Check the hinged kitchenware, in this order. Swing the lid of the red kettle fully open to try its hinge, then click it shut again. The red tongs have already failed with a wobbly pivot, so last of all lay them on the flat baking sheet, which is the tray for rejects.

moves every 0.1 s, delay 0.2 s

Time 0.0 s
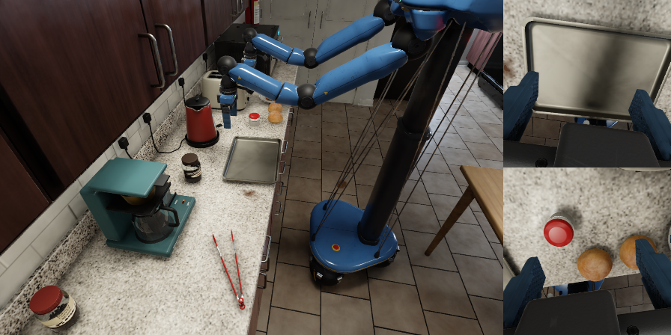C540 R499651617500600500519500598094e575614602 L478649511500600500519500598094e553614496

hold
R496499495500499502500
R489498487500498506494
R481498478501498510500
R475497471501497514496
R471496466501496516500
R469495464501495517496
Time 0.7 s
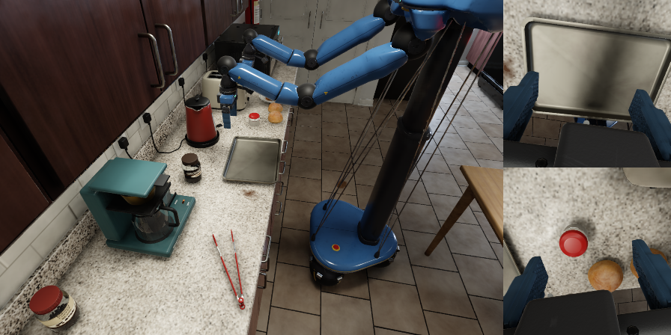C540 R493651610489599501516501599084e575615599 L478649511500600500519500598094e553614496

R469495464501495517500 L501499500
R469495465501496517496
R469495464501496518500
R469495464501495518496
R469494464501495517500
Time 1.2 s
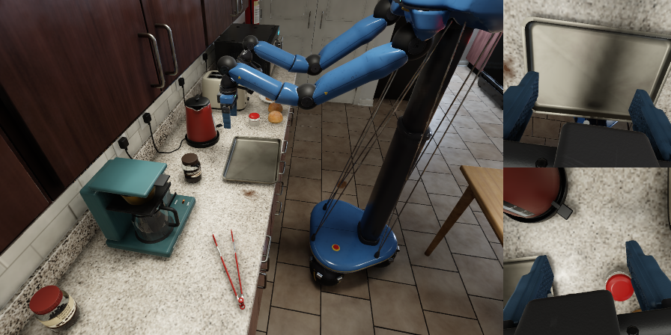C540 R475648590458591500507503600076e576618590 L478649511500600500519500598094e553614496

R469493464501496517496
R470493464501496518500
R471494464501495517500
R475495469501496515500
R480495476501497512500
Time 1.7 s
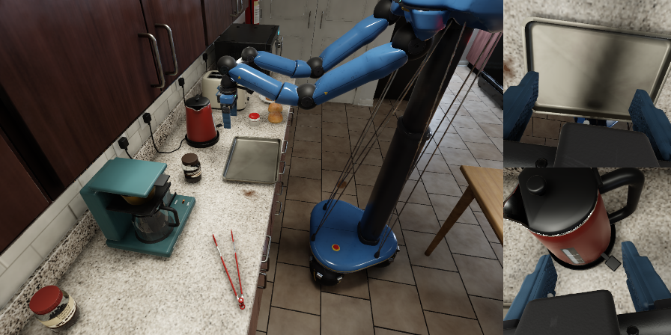C540 R458645570432573497498502600068e577618581 L478649511500600500519500598094e553614496

R487496485500498508500
R495498494500499504497
R500500499500500501497
hold
R501499501500500500497
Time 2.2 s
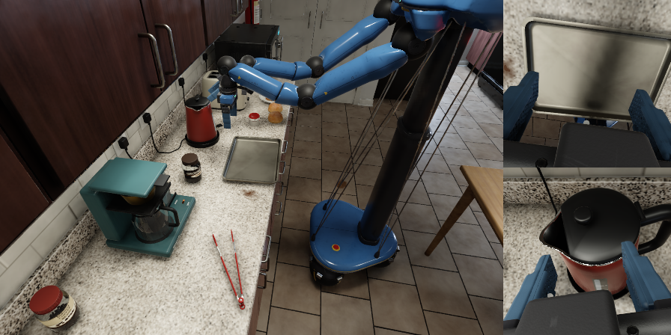C540 R451644560421562495493500600068e575616576 L478649511500600500519500598094e553614496

hold
R500500500
hold
hold
hold
L500500500
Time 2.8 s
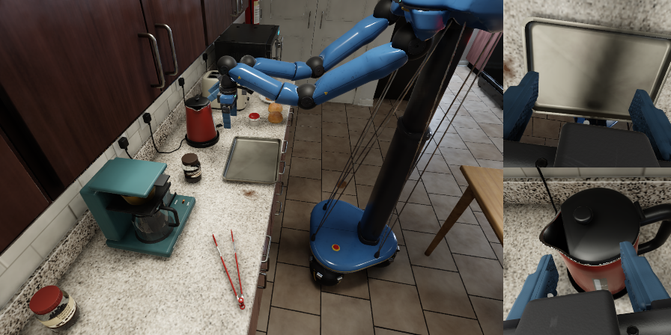C540 R451644561421562495494500600065e575616576 L478649511500600500519500598094e553614496

L500502500
R500499500e499504500 L501504500e500505500
Re499507500 L501507500e500509500
R500499500e499509500 L500509500e500510500
Re498509500 L500510500e500511500
Re498511500 L500513500e500514500
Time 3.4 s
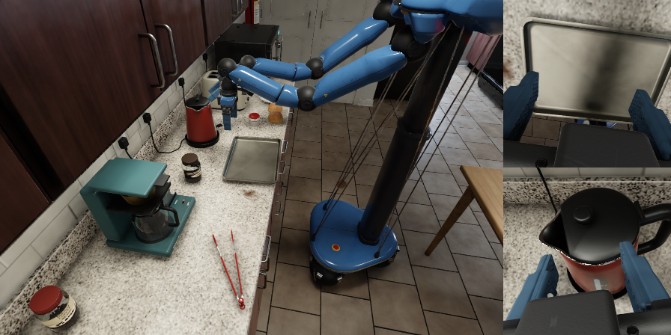C540 R451643561421562495494500600065e575618576 L478652511500600500519500598094e553616496

Re498512500 L500515500e500515500
Re497513500 L500516500e500517500
Re497514500 L501517500e500518500
Re497514500 L501518500e500520500
Re496514500 L500520500e500520500
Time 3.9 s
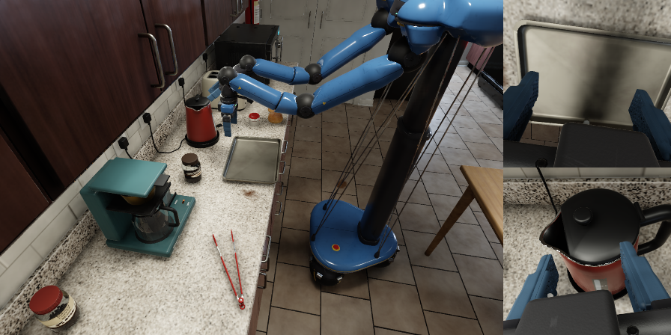C540 R451643561421562495494500600065e574624576 L478660511500600500519500598094e553623496

Re496514500 L500521500e500520500
Re496513500 L500521500e500520500
Re496513499 L500521500e500520500
Re495513499 L501521500e501521500
Re495513499 L501521500e501521500
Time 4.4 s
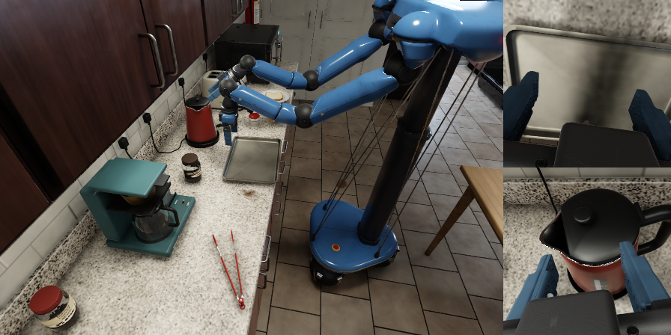C540 R451643561421562495494500600065e572632576 L478672511500600500519500598094e553634496

Re495512499 L500520500e500521500
Re495512499 L500519500e500520500
Re495511499 L500518500e500520500
Re495511499 L501518500e500520500
Re495511499 L501516500e499519500
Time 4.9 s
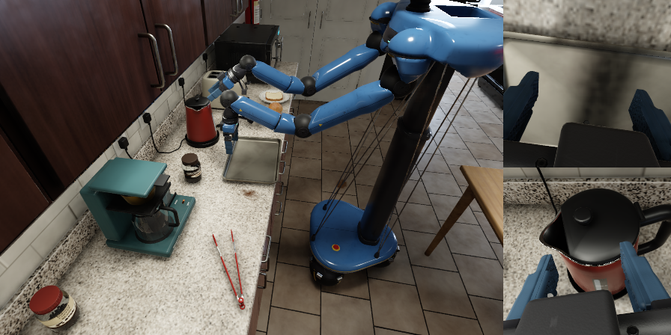C540 R451643561421562495494500600065e569639575 L478683511500600500519500598094e553646496

Re496509500 L500514500e499516500
Re497507500 L500512500e500513500
Re498505500 L500510500e500510500
Re498505500 L501508500e500509500
R501501500 L501506500e500507500
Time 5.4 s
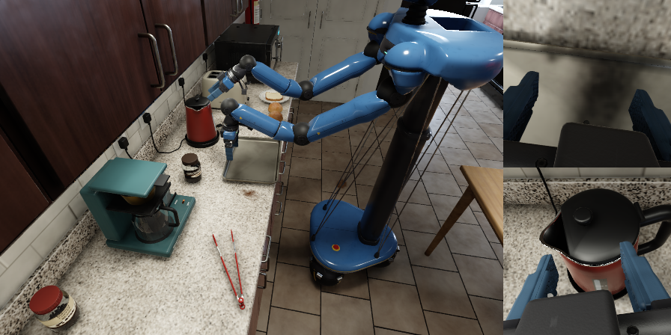C540 R450643561421562495494500600065e567644575 L478692511500600500519500598094e553656496

L500504500
L500502500
hold
hold
hold
R496500500500500505497
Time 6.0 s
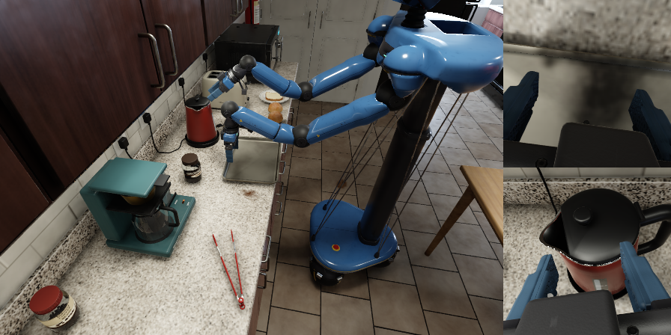C540 R451643561421562495494500600065e566645575 L478694511500600500519500598094e553658496

R490500500499500510493
R487501500499500513500
R485501500499500515488
R484501499499500517500
R483500499499501517493
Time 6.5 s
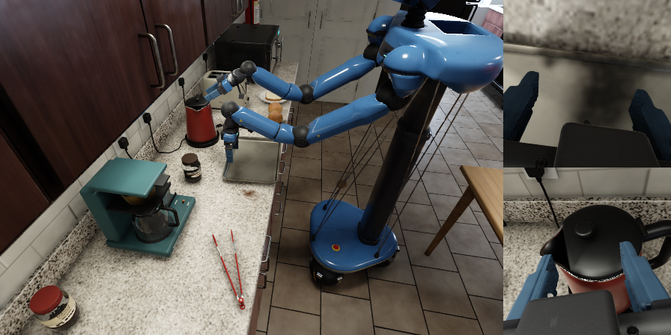C540 R446644561413549494494500600060e568649575 L478694511500600500519500598094e553658496

R482501499499501516500
R480502498499500514496
R480503499500500509500
R482503499500500504500
R490502500
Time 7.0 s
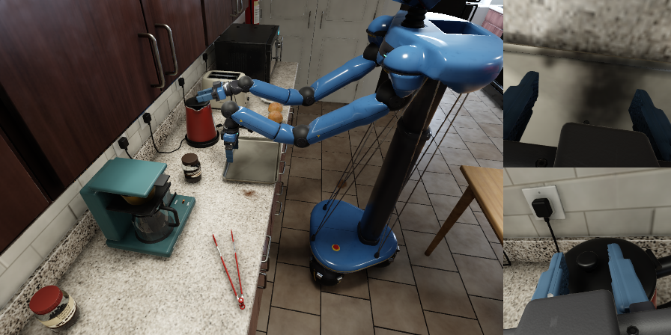C540 R435645560403523494494500600042e570652575 L478694511500600500519500598094e553658496

R497500500
hold
R501499500500500500460
R501500500500500500460
R500500500500500500460
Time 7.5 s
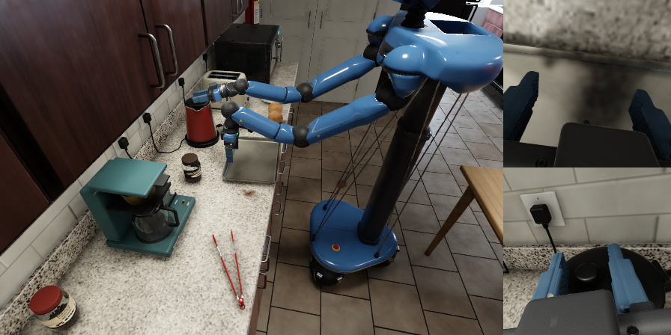C540 R431646560402521495494500600042e567647575 L478694511500600500519500598094e553658496

hold
R501499500500500500470
R501500501
hold
hold
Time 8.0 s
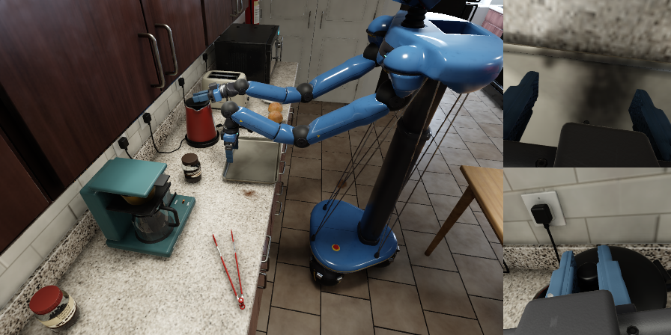C540 R431646559402521494494500600023e567647575 L478694511500600500519500598094e553658496

hold
hold
hold
R500498502497500499500
R500496503494500499500
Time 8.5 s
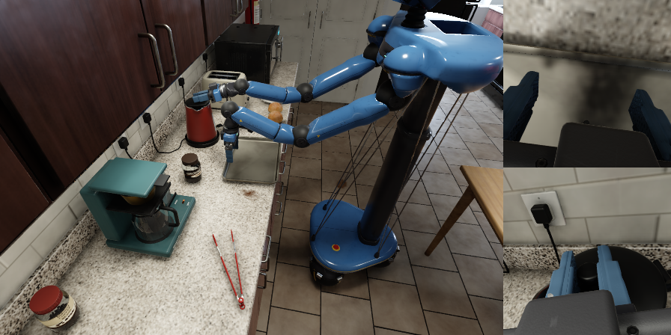C540 R431646559402521494494500600023e567647575 L478694511500600500519500598094e553658496

R500494504490500499500
R500492505487500498500
R500491507484500498500
R499490508483500498500
R499490509482500497500
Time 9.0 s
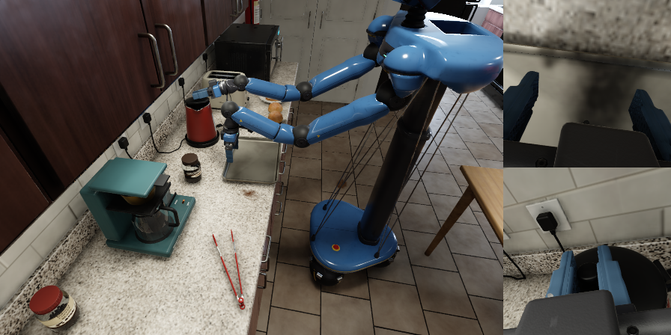C540 R431643561403522490494517598023e566646577 L478694511500600500519500598094e553658496

R499490510481501497500
R499491511481501497500
R499492512482501497500
R499493512482501498500
R499493513482501498500
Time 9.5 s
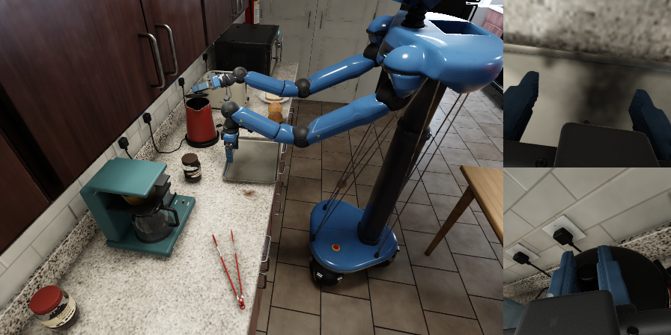C540 R431637565404522482496551586023e564644581 L478694511500600500519500598094e553658496

R499494513482500497500
R499495514482500497500
R499496514482501497500
R499497514482501497500
R499498515482500497500
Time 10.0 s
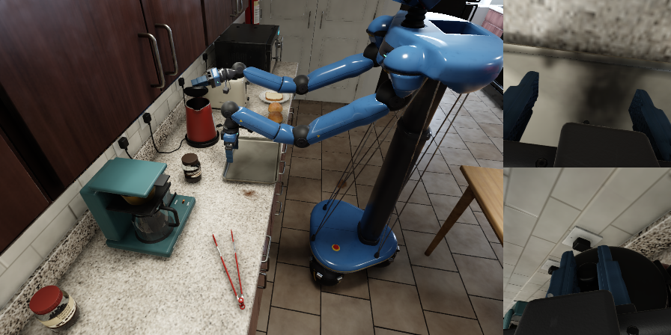C540 R430634572405519474499578562023e563642587 L478694511500600500519500598094e553658496

R499499515482500497500
R499500515482500497500
R499501514483501497500
R499502512485501497500
R499502510488500498500
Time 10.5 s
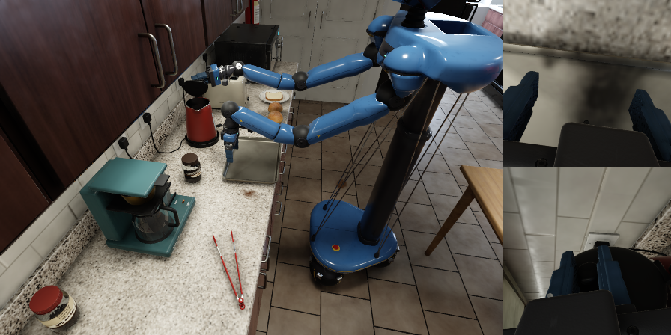C540 R429633579406514468504595531023e562639592 L478694511500600500519500598094e553658496

R500502508492500499500
R500501505496500499500
R500501504498500499500
hold
hold
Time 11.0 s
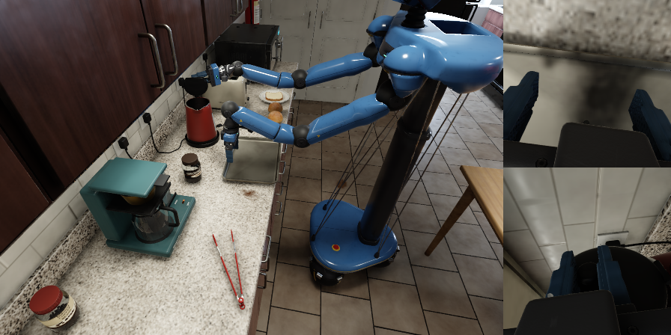C540 R428633582406511466506599514023e562638595 L478694511500600500519500598094e553658496

hold
R501501499501500500500
R501501498504500500500
R501500496508500501500
R502500494512500501500
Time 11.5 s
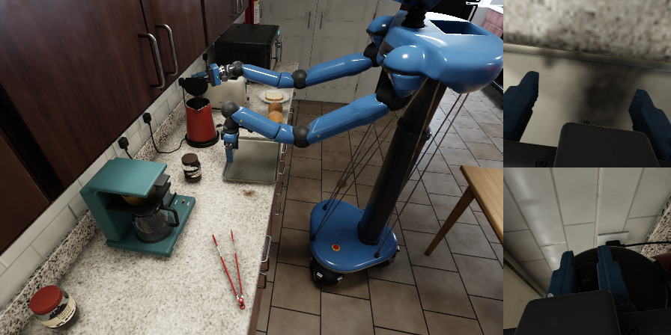C540 R428633582406511467506599515023e562638595 L478694511500600500519500598094e553658496

R502500491516500502500
R503500489518500502500
R503501488519500503500
R503502487520500503500
R503503487520500503500
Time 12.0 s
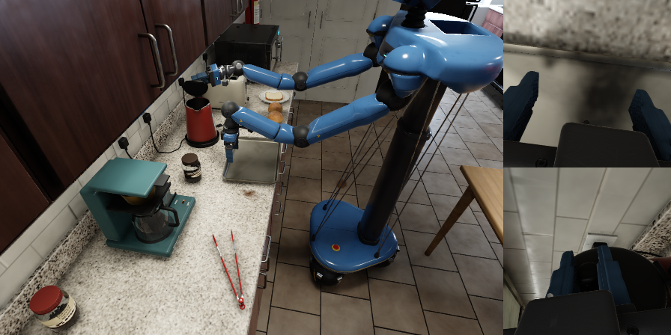C540 R429633577406516471503592540023e562640592 L478694511500600500519500598094e553658496

R502504488519499503500
R503505488519499503500
R503506489519500503500
R502507489519500503500
R502508489519499502500
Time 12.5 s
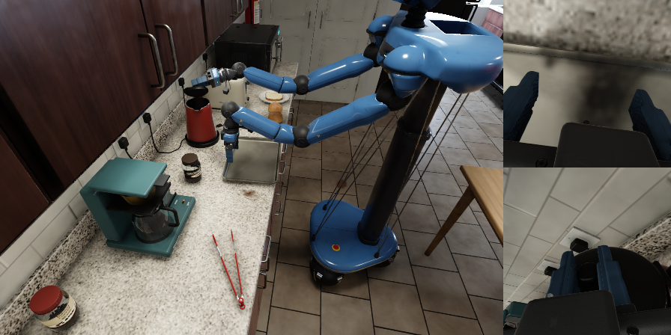C540 R430634570405520478499571570023e563642586 L478694511500600500519500598094e553658496

R502509490519499502500
R502509490518499502500
R502510491518500503500
R502511491519500503500
R502511492519499502500
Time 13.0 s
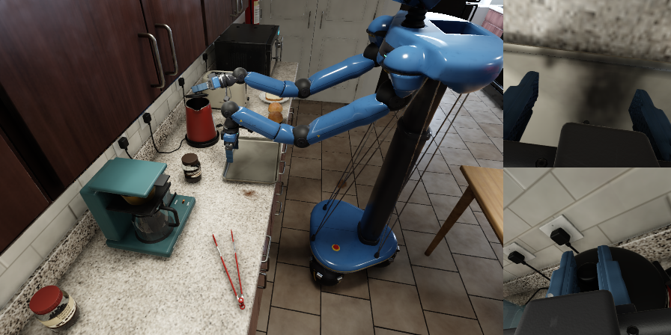C540 R431638564404522486496541591023e565644581 L478694511500600500519500598094e553658496

R502511493518499502500
R502510495515499502500
R501509496512500501500
R501507497509500501500
R501505498506500501500
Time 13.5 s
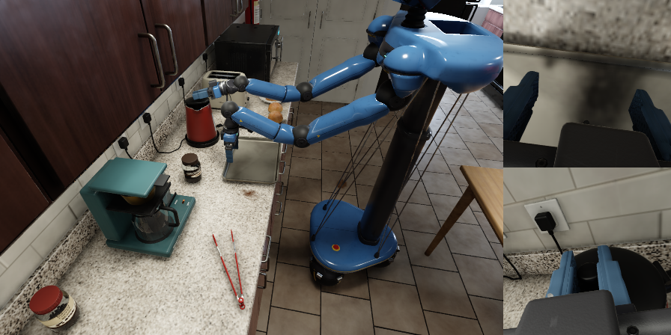C540 R431644560402521493495509599023e566646576 L478694511500600500519500598094e553658496

R501504499505500500500
R501504499504499500500
hold
hold
R500500500500500500500
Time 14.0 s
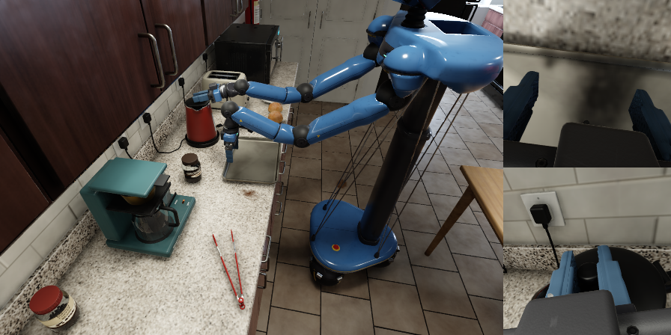C540 R431646560402520495494498600023e567647575 L478694511500600500519500598094e553658496

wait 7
R500500500500500500523
hold
hold
hold
hold
R507496501499500500500
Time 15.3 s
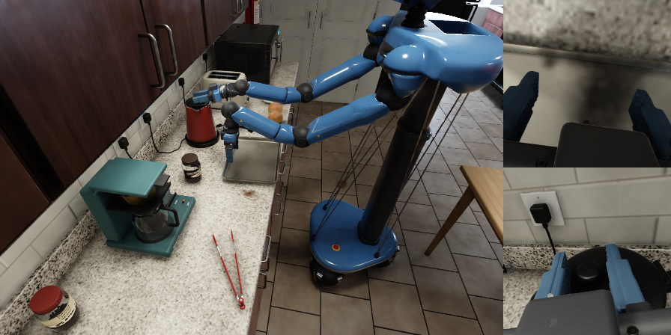C540 R431646560402520495494498600045e567647575 L478694511500600500519500598094e553658496

R517493502498500499500
R529492506498500498500
R538490511499501498500
R540491519500502497500
R539493527500503494500
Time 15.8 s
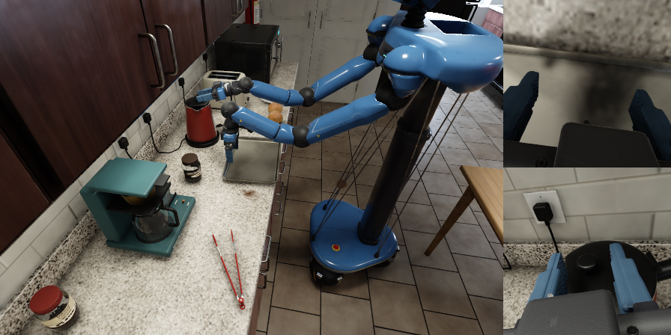C540 R438644561403522494494500600046e571655576 L478694511500600500519500598094e553658496

R536496534500503493500
R534498537500504493500
R534499537500504492500
R534498536500504492500
R530497532500504493500
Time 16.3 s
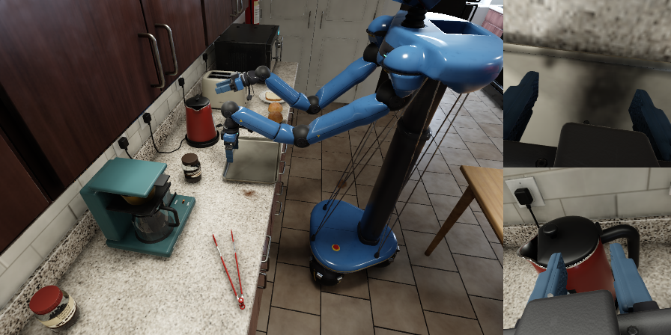C540 R459640576405531500500500600046e581668582 L478694511500600500519500598094e553658496

R523499525500503494500
R514499516500502496500
hold
R501500501
R500500500
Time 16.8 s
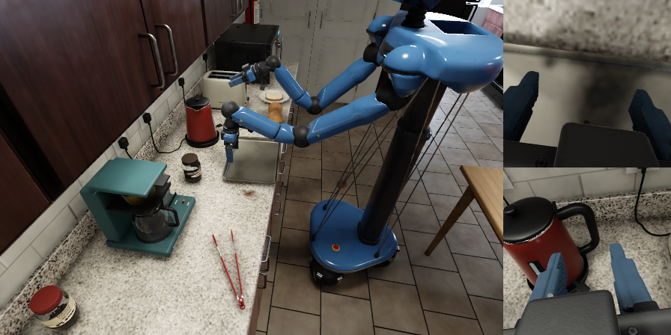C540 R474640591409542505505500600046e584671588 L478694511500600500519500598094e553658496

hold
L500498493500502505500
L499496481500504512497
L499493467498507513500
L501491456494510508494
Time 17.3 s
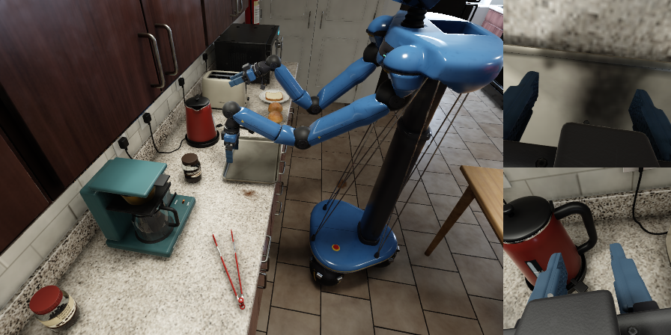C540 R474640592410542505506500600046e584671588 L478694509494600500522501598094e554660496

L502491449492511505500
L502492447490511504497
L503493446489511502500
L503493446489510500500
L504494446490510499500
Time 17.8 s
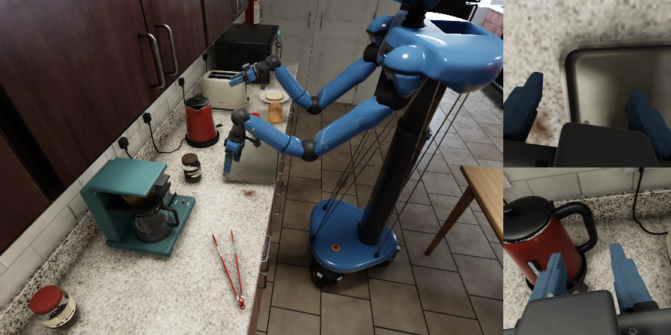C540 R474640591410542505506500600046e584671588 L479689483480597490539517590086e561669486

L504494446490510497496
L504495445490510494500
L504496446491510492500
L505497447492510492500
L505497447493510492497
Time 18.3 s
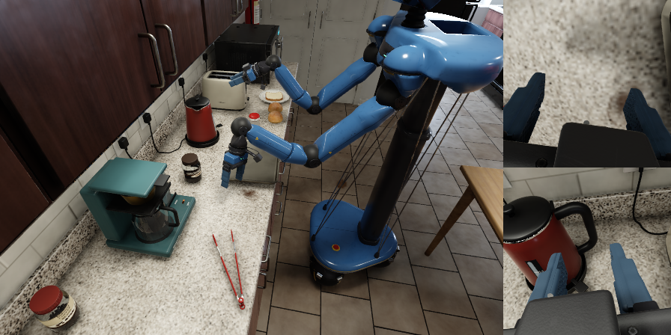C540 R474640591409542505506500600046e584671588 L481686453483596476558530576082e561669476

L506498446494510491500
L505498447494511492500
L505498447495511492500
L504498448496511492496
L504498447496511494500
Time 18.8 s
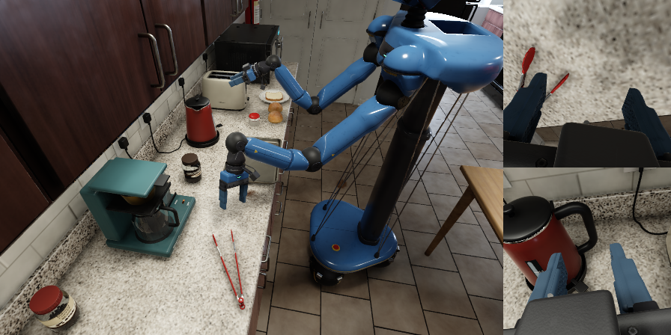C540 R474640591409542505506500600046e584671588 L483685423492594467576527559079e558663463

L504498447496511496500
L503498448496511497500
L503498448495511498497
L503498454495510499500
L502498464496508500500
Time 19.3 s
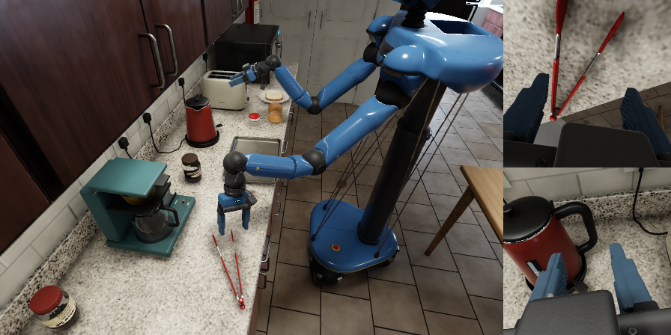C540 R474640591409542505506500600046e584671588 L485685393494592462589522539072e557656450

L501498478497505500500
L500498491
hold
hold
L500502500500500500493
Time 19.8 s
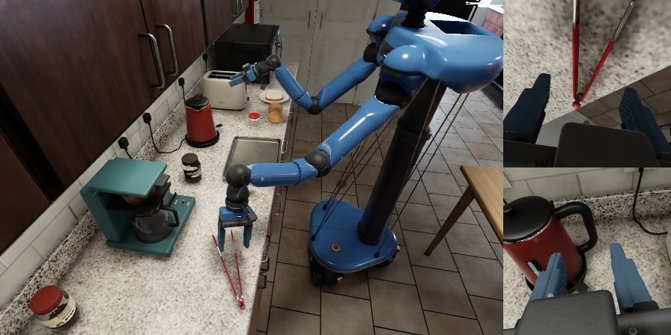C540 R474640591410542505506500600046e584671588 L486684379491590458593522529072e558652443

L499512494
L498524488500500499486
L498531485
L497532485501500499486
L498526488
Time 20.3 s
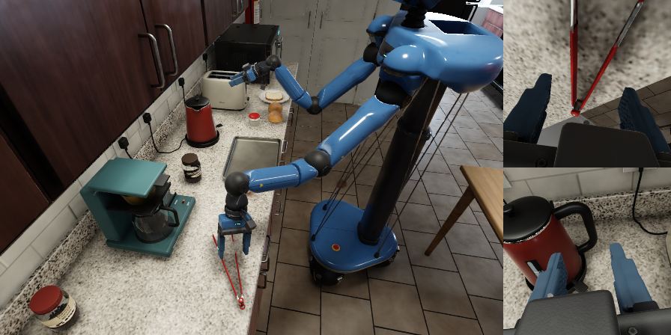C540 R474640591409542505506500600046e584671588 L486692376493591458593521529062e558650441

L499519491
L499510496
hold
hold
L501500500500501500460
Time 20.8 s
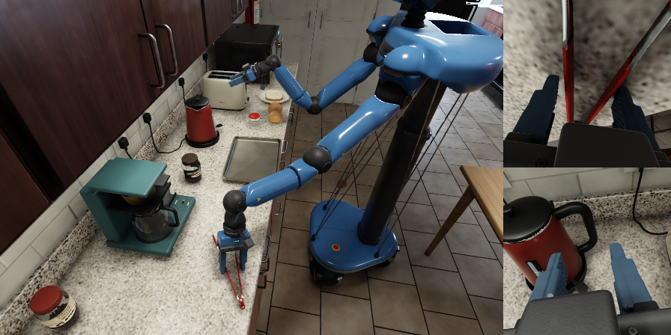C540 R474640591410542505506500600046e584671588 L485702371493591459593520529056e556643438

L500500500500501500460
L500500499500500500460
L500500500500500500460
L501500500500500500490
L501501500500500500490
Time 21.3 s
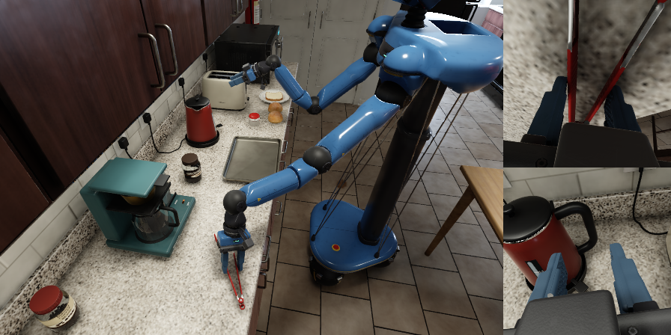C540 R474640591410542505506500600046e584671588 L484702371493591459594520529034e556644438

L500500500500500500491
L500500500500500500492
L500500500500500500492
L500500500500500501492
L500500500500500501494
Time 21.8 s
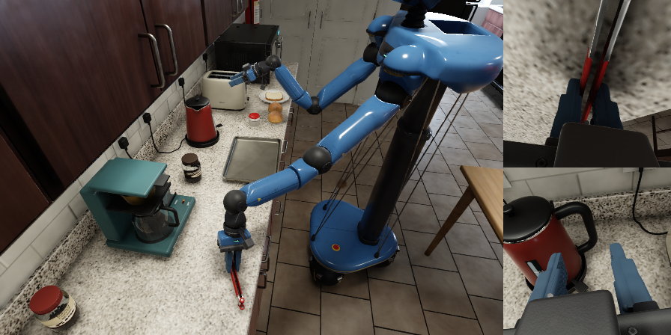C540 R474640591410542505506500600046e584671588 L485702371493591459594520529016e556644438

L500500500500500500494
L500500500500500500494
L500501499
hold
L500503498
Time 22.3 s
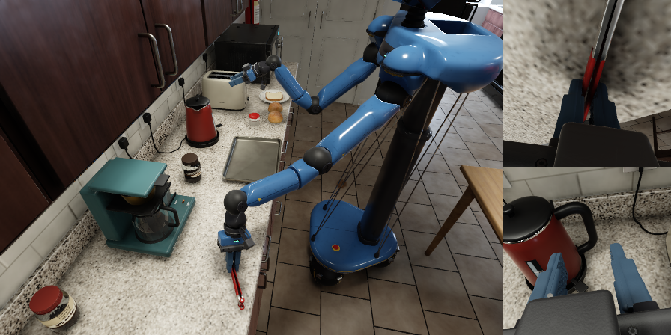C540 R474640591409542505506500600046e584671588 L485702371492591459594521528012e557645438

hold
hold
hold
L500493504
L501481512
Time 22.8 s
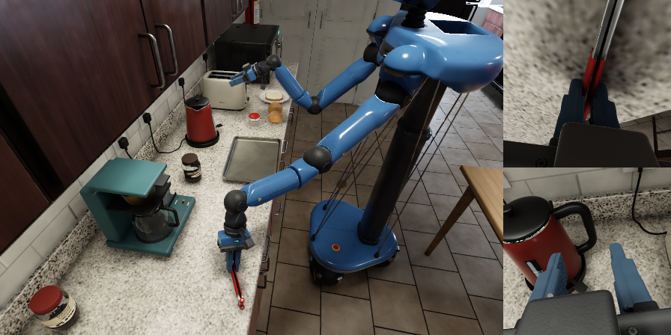C540 R474640592409542505506500600046e584671588 L485702371492591459594521528012e556644438

L501470524500501500500
L504466536500504499500
L505474546499507498500
L505486552499510497500
L504495555500512497500
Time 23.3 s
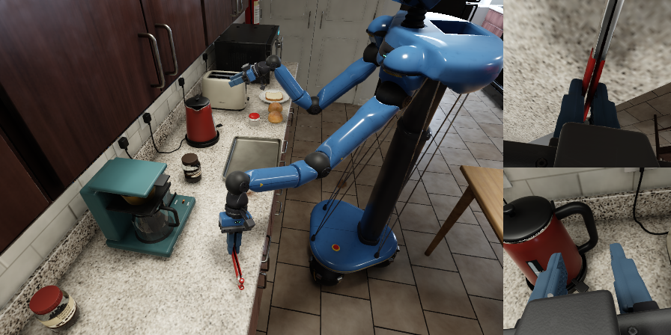C540 R474640591410542505506500600046e584671588 L486690383491591459595521524012e559654444

L504499555500513497500
L505500555500513497500
L505500556500512497500
L505499556500512497500
L505499556500513497500
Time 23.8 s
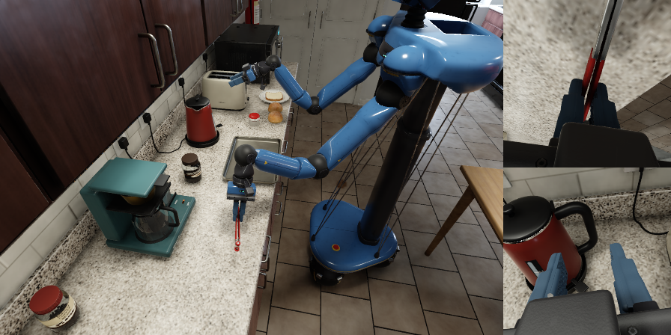C540 R474640591410542505506500600046e584671588 L488688413486591460599516501012e564668459

L505500556500513497500
L505500556500513497500
L504499556500514499500
L503499556501515502500
L503499556502516503500
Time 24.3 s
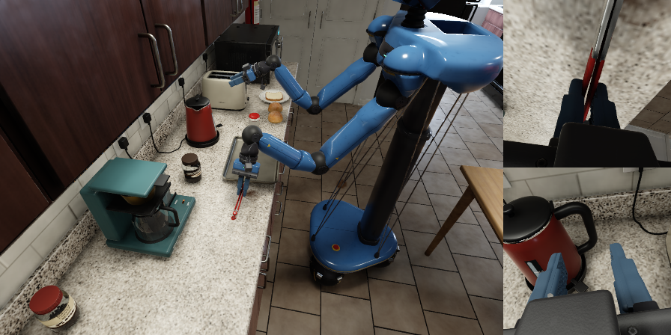C540 R474640591410542505506500600046e584671588 L491688444481591464597511477012e569676473

L504499556502516503500
L504499557502515502500
L504500557502514501500
L504500556501514501500
L505502556501513500500
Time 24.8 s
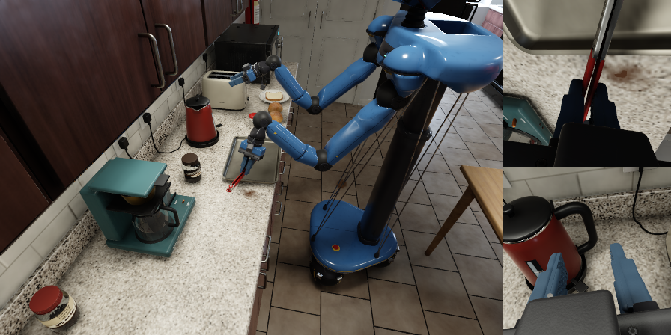C540 R474640591410542505506500600046e584671588 L493688475467591474585516450012e576681485

L505505555501509498500
L505509551500506497500
L505511543498503497500
L504510532498500498500
L503506517
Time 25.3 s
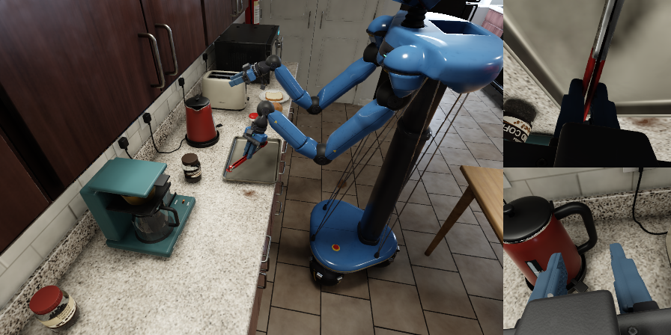C540 R474640591410542505506500600046e584671588 L495691505466592480575514436012e579682496

L502501505
hold
L500499499
L500501499500500499500
L501507499498499497500
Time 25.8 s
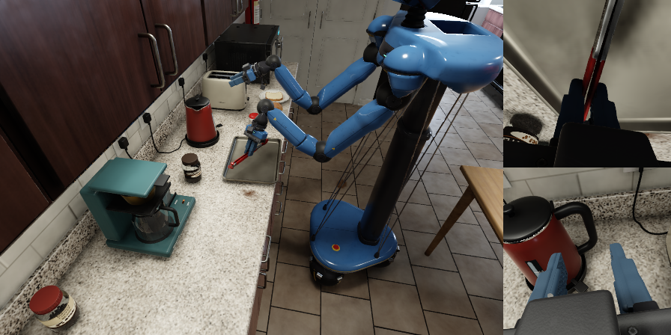C540 R474640591410542505506500600046e584671588 L496694511467592478576512436011e579682500

L503514499497497496500
L503517499497497496500
L502516499497498496500
L501509499
hold
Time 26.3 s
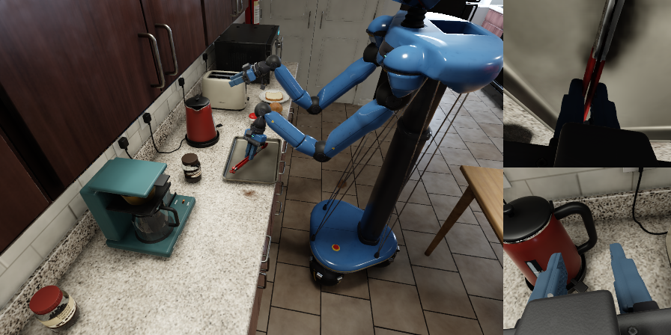C540 R474640591410542505506500600046e584671588 L497700511473593473579505438012e579681500

hold
L501501500500500500540
L501501500500500500540
L501501500500500500540
L501501500500500500540
L500500500500500500533
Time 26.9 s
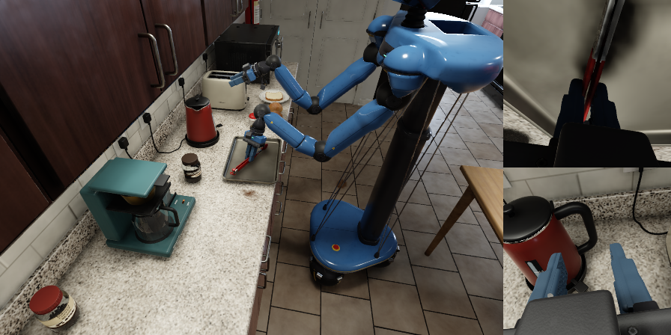C540 R474640591410542505506500600046e584671588 L497702511474593473579504439016e579681500

L500500500
hold
hold
hold
hold
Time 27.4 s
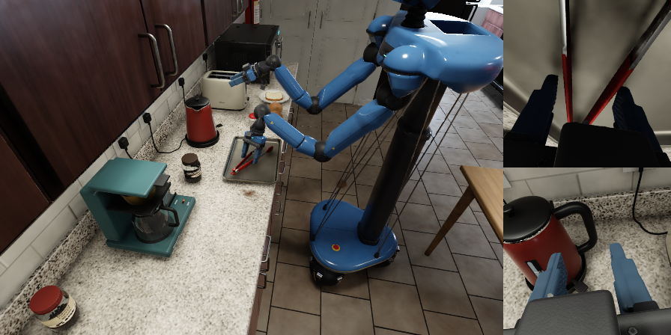C540 R474640591410542505506500600046e584671588 L497702511474593473579504439058e579682500

L499494500501500503500
L498484501502500509500
L497474500503500512500
L497464499502500510500
L492459496501499507500
L486460492501500506500
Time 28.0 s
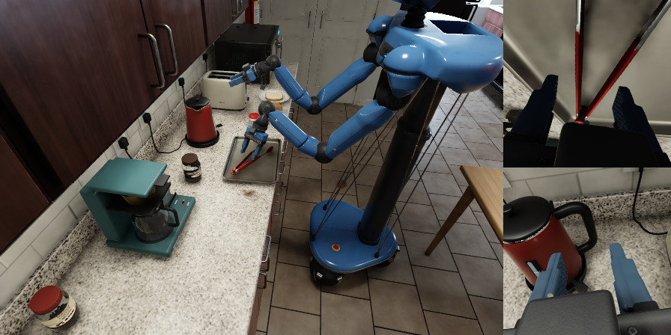C540 R474640591410542505506500600046e584671588 L496693511462589476578516439058e581683500

L483466490501500506500
L485473490500500505500
L490482493500500503500
L496491497
L499498499
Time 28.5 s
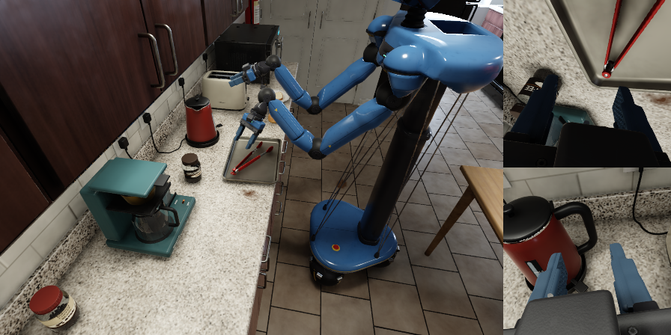C540 R474640591410542505506500600046e584671588 L489675506453585477576525440058e574678500

hold
hold
hold
hold
hold
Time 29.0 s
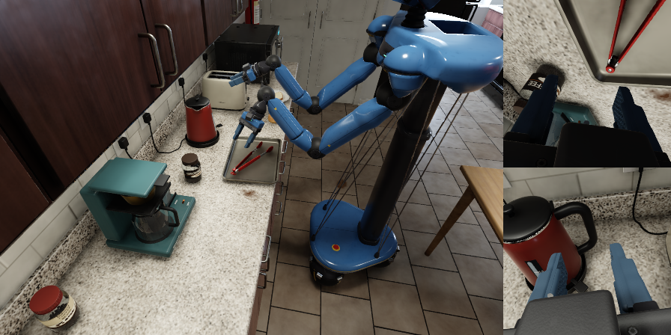C540 R474640591410542505506500600046e584671588 L488674506453585477575525440058e572677500

hold
hold
hold
hold
hold
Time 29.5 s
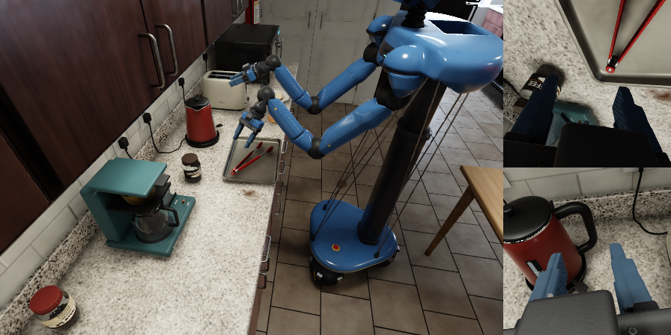C540 R474640591410542505506500600046e584671588 L488674506453585477575525440058e572677500

done
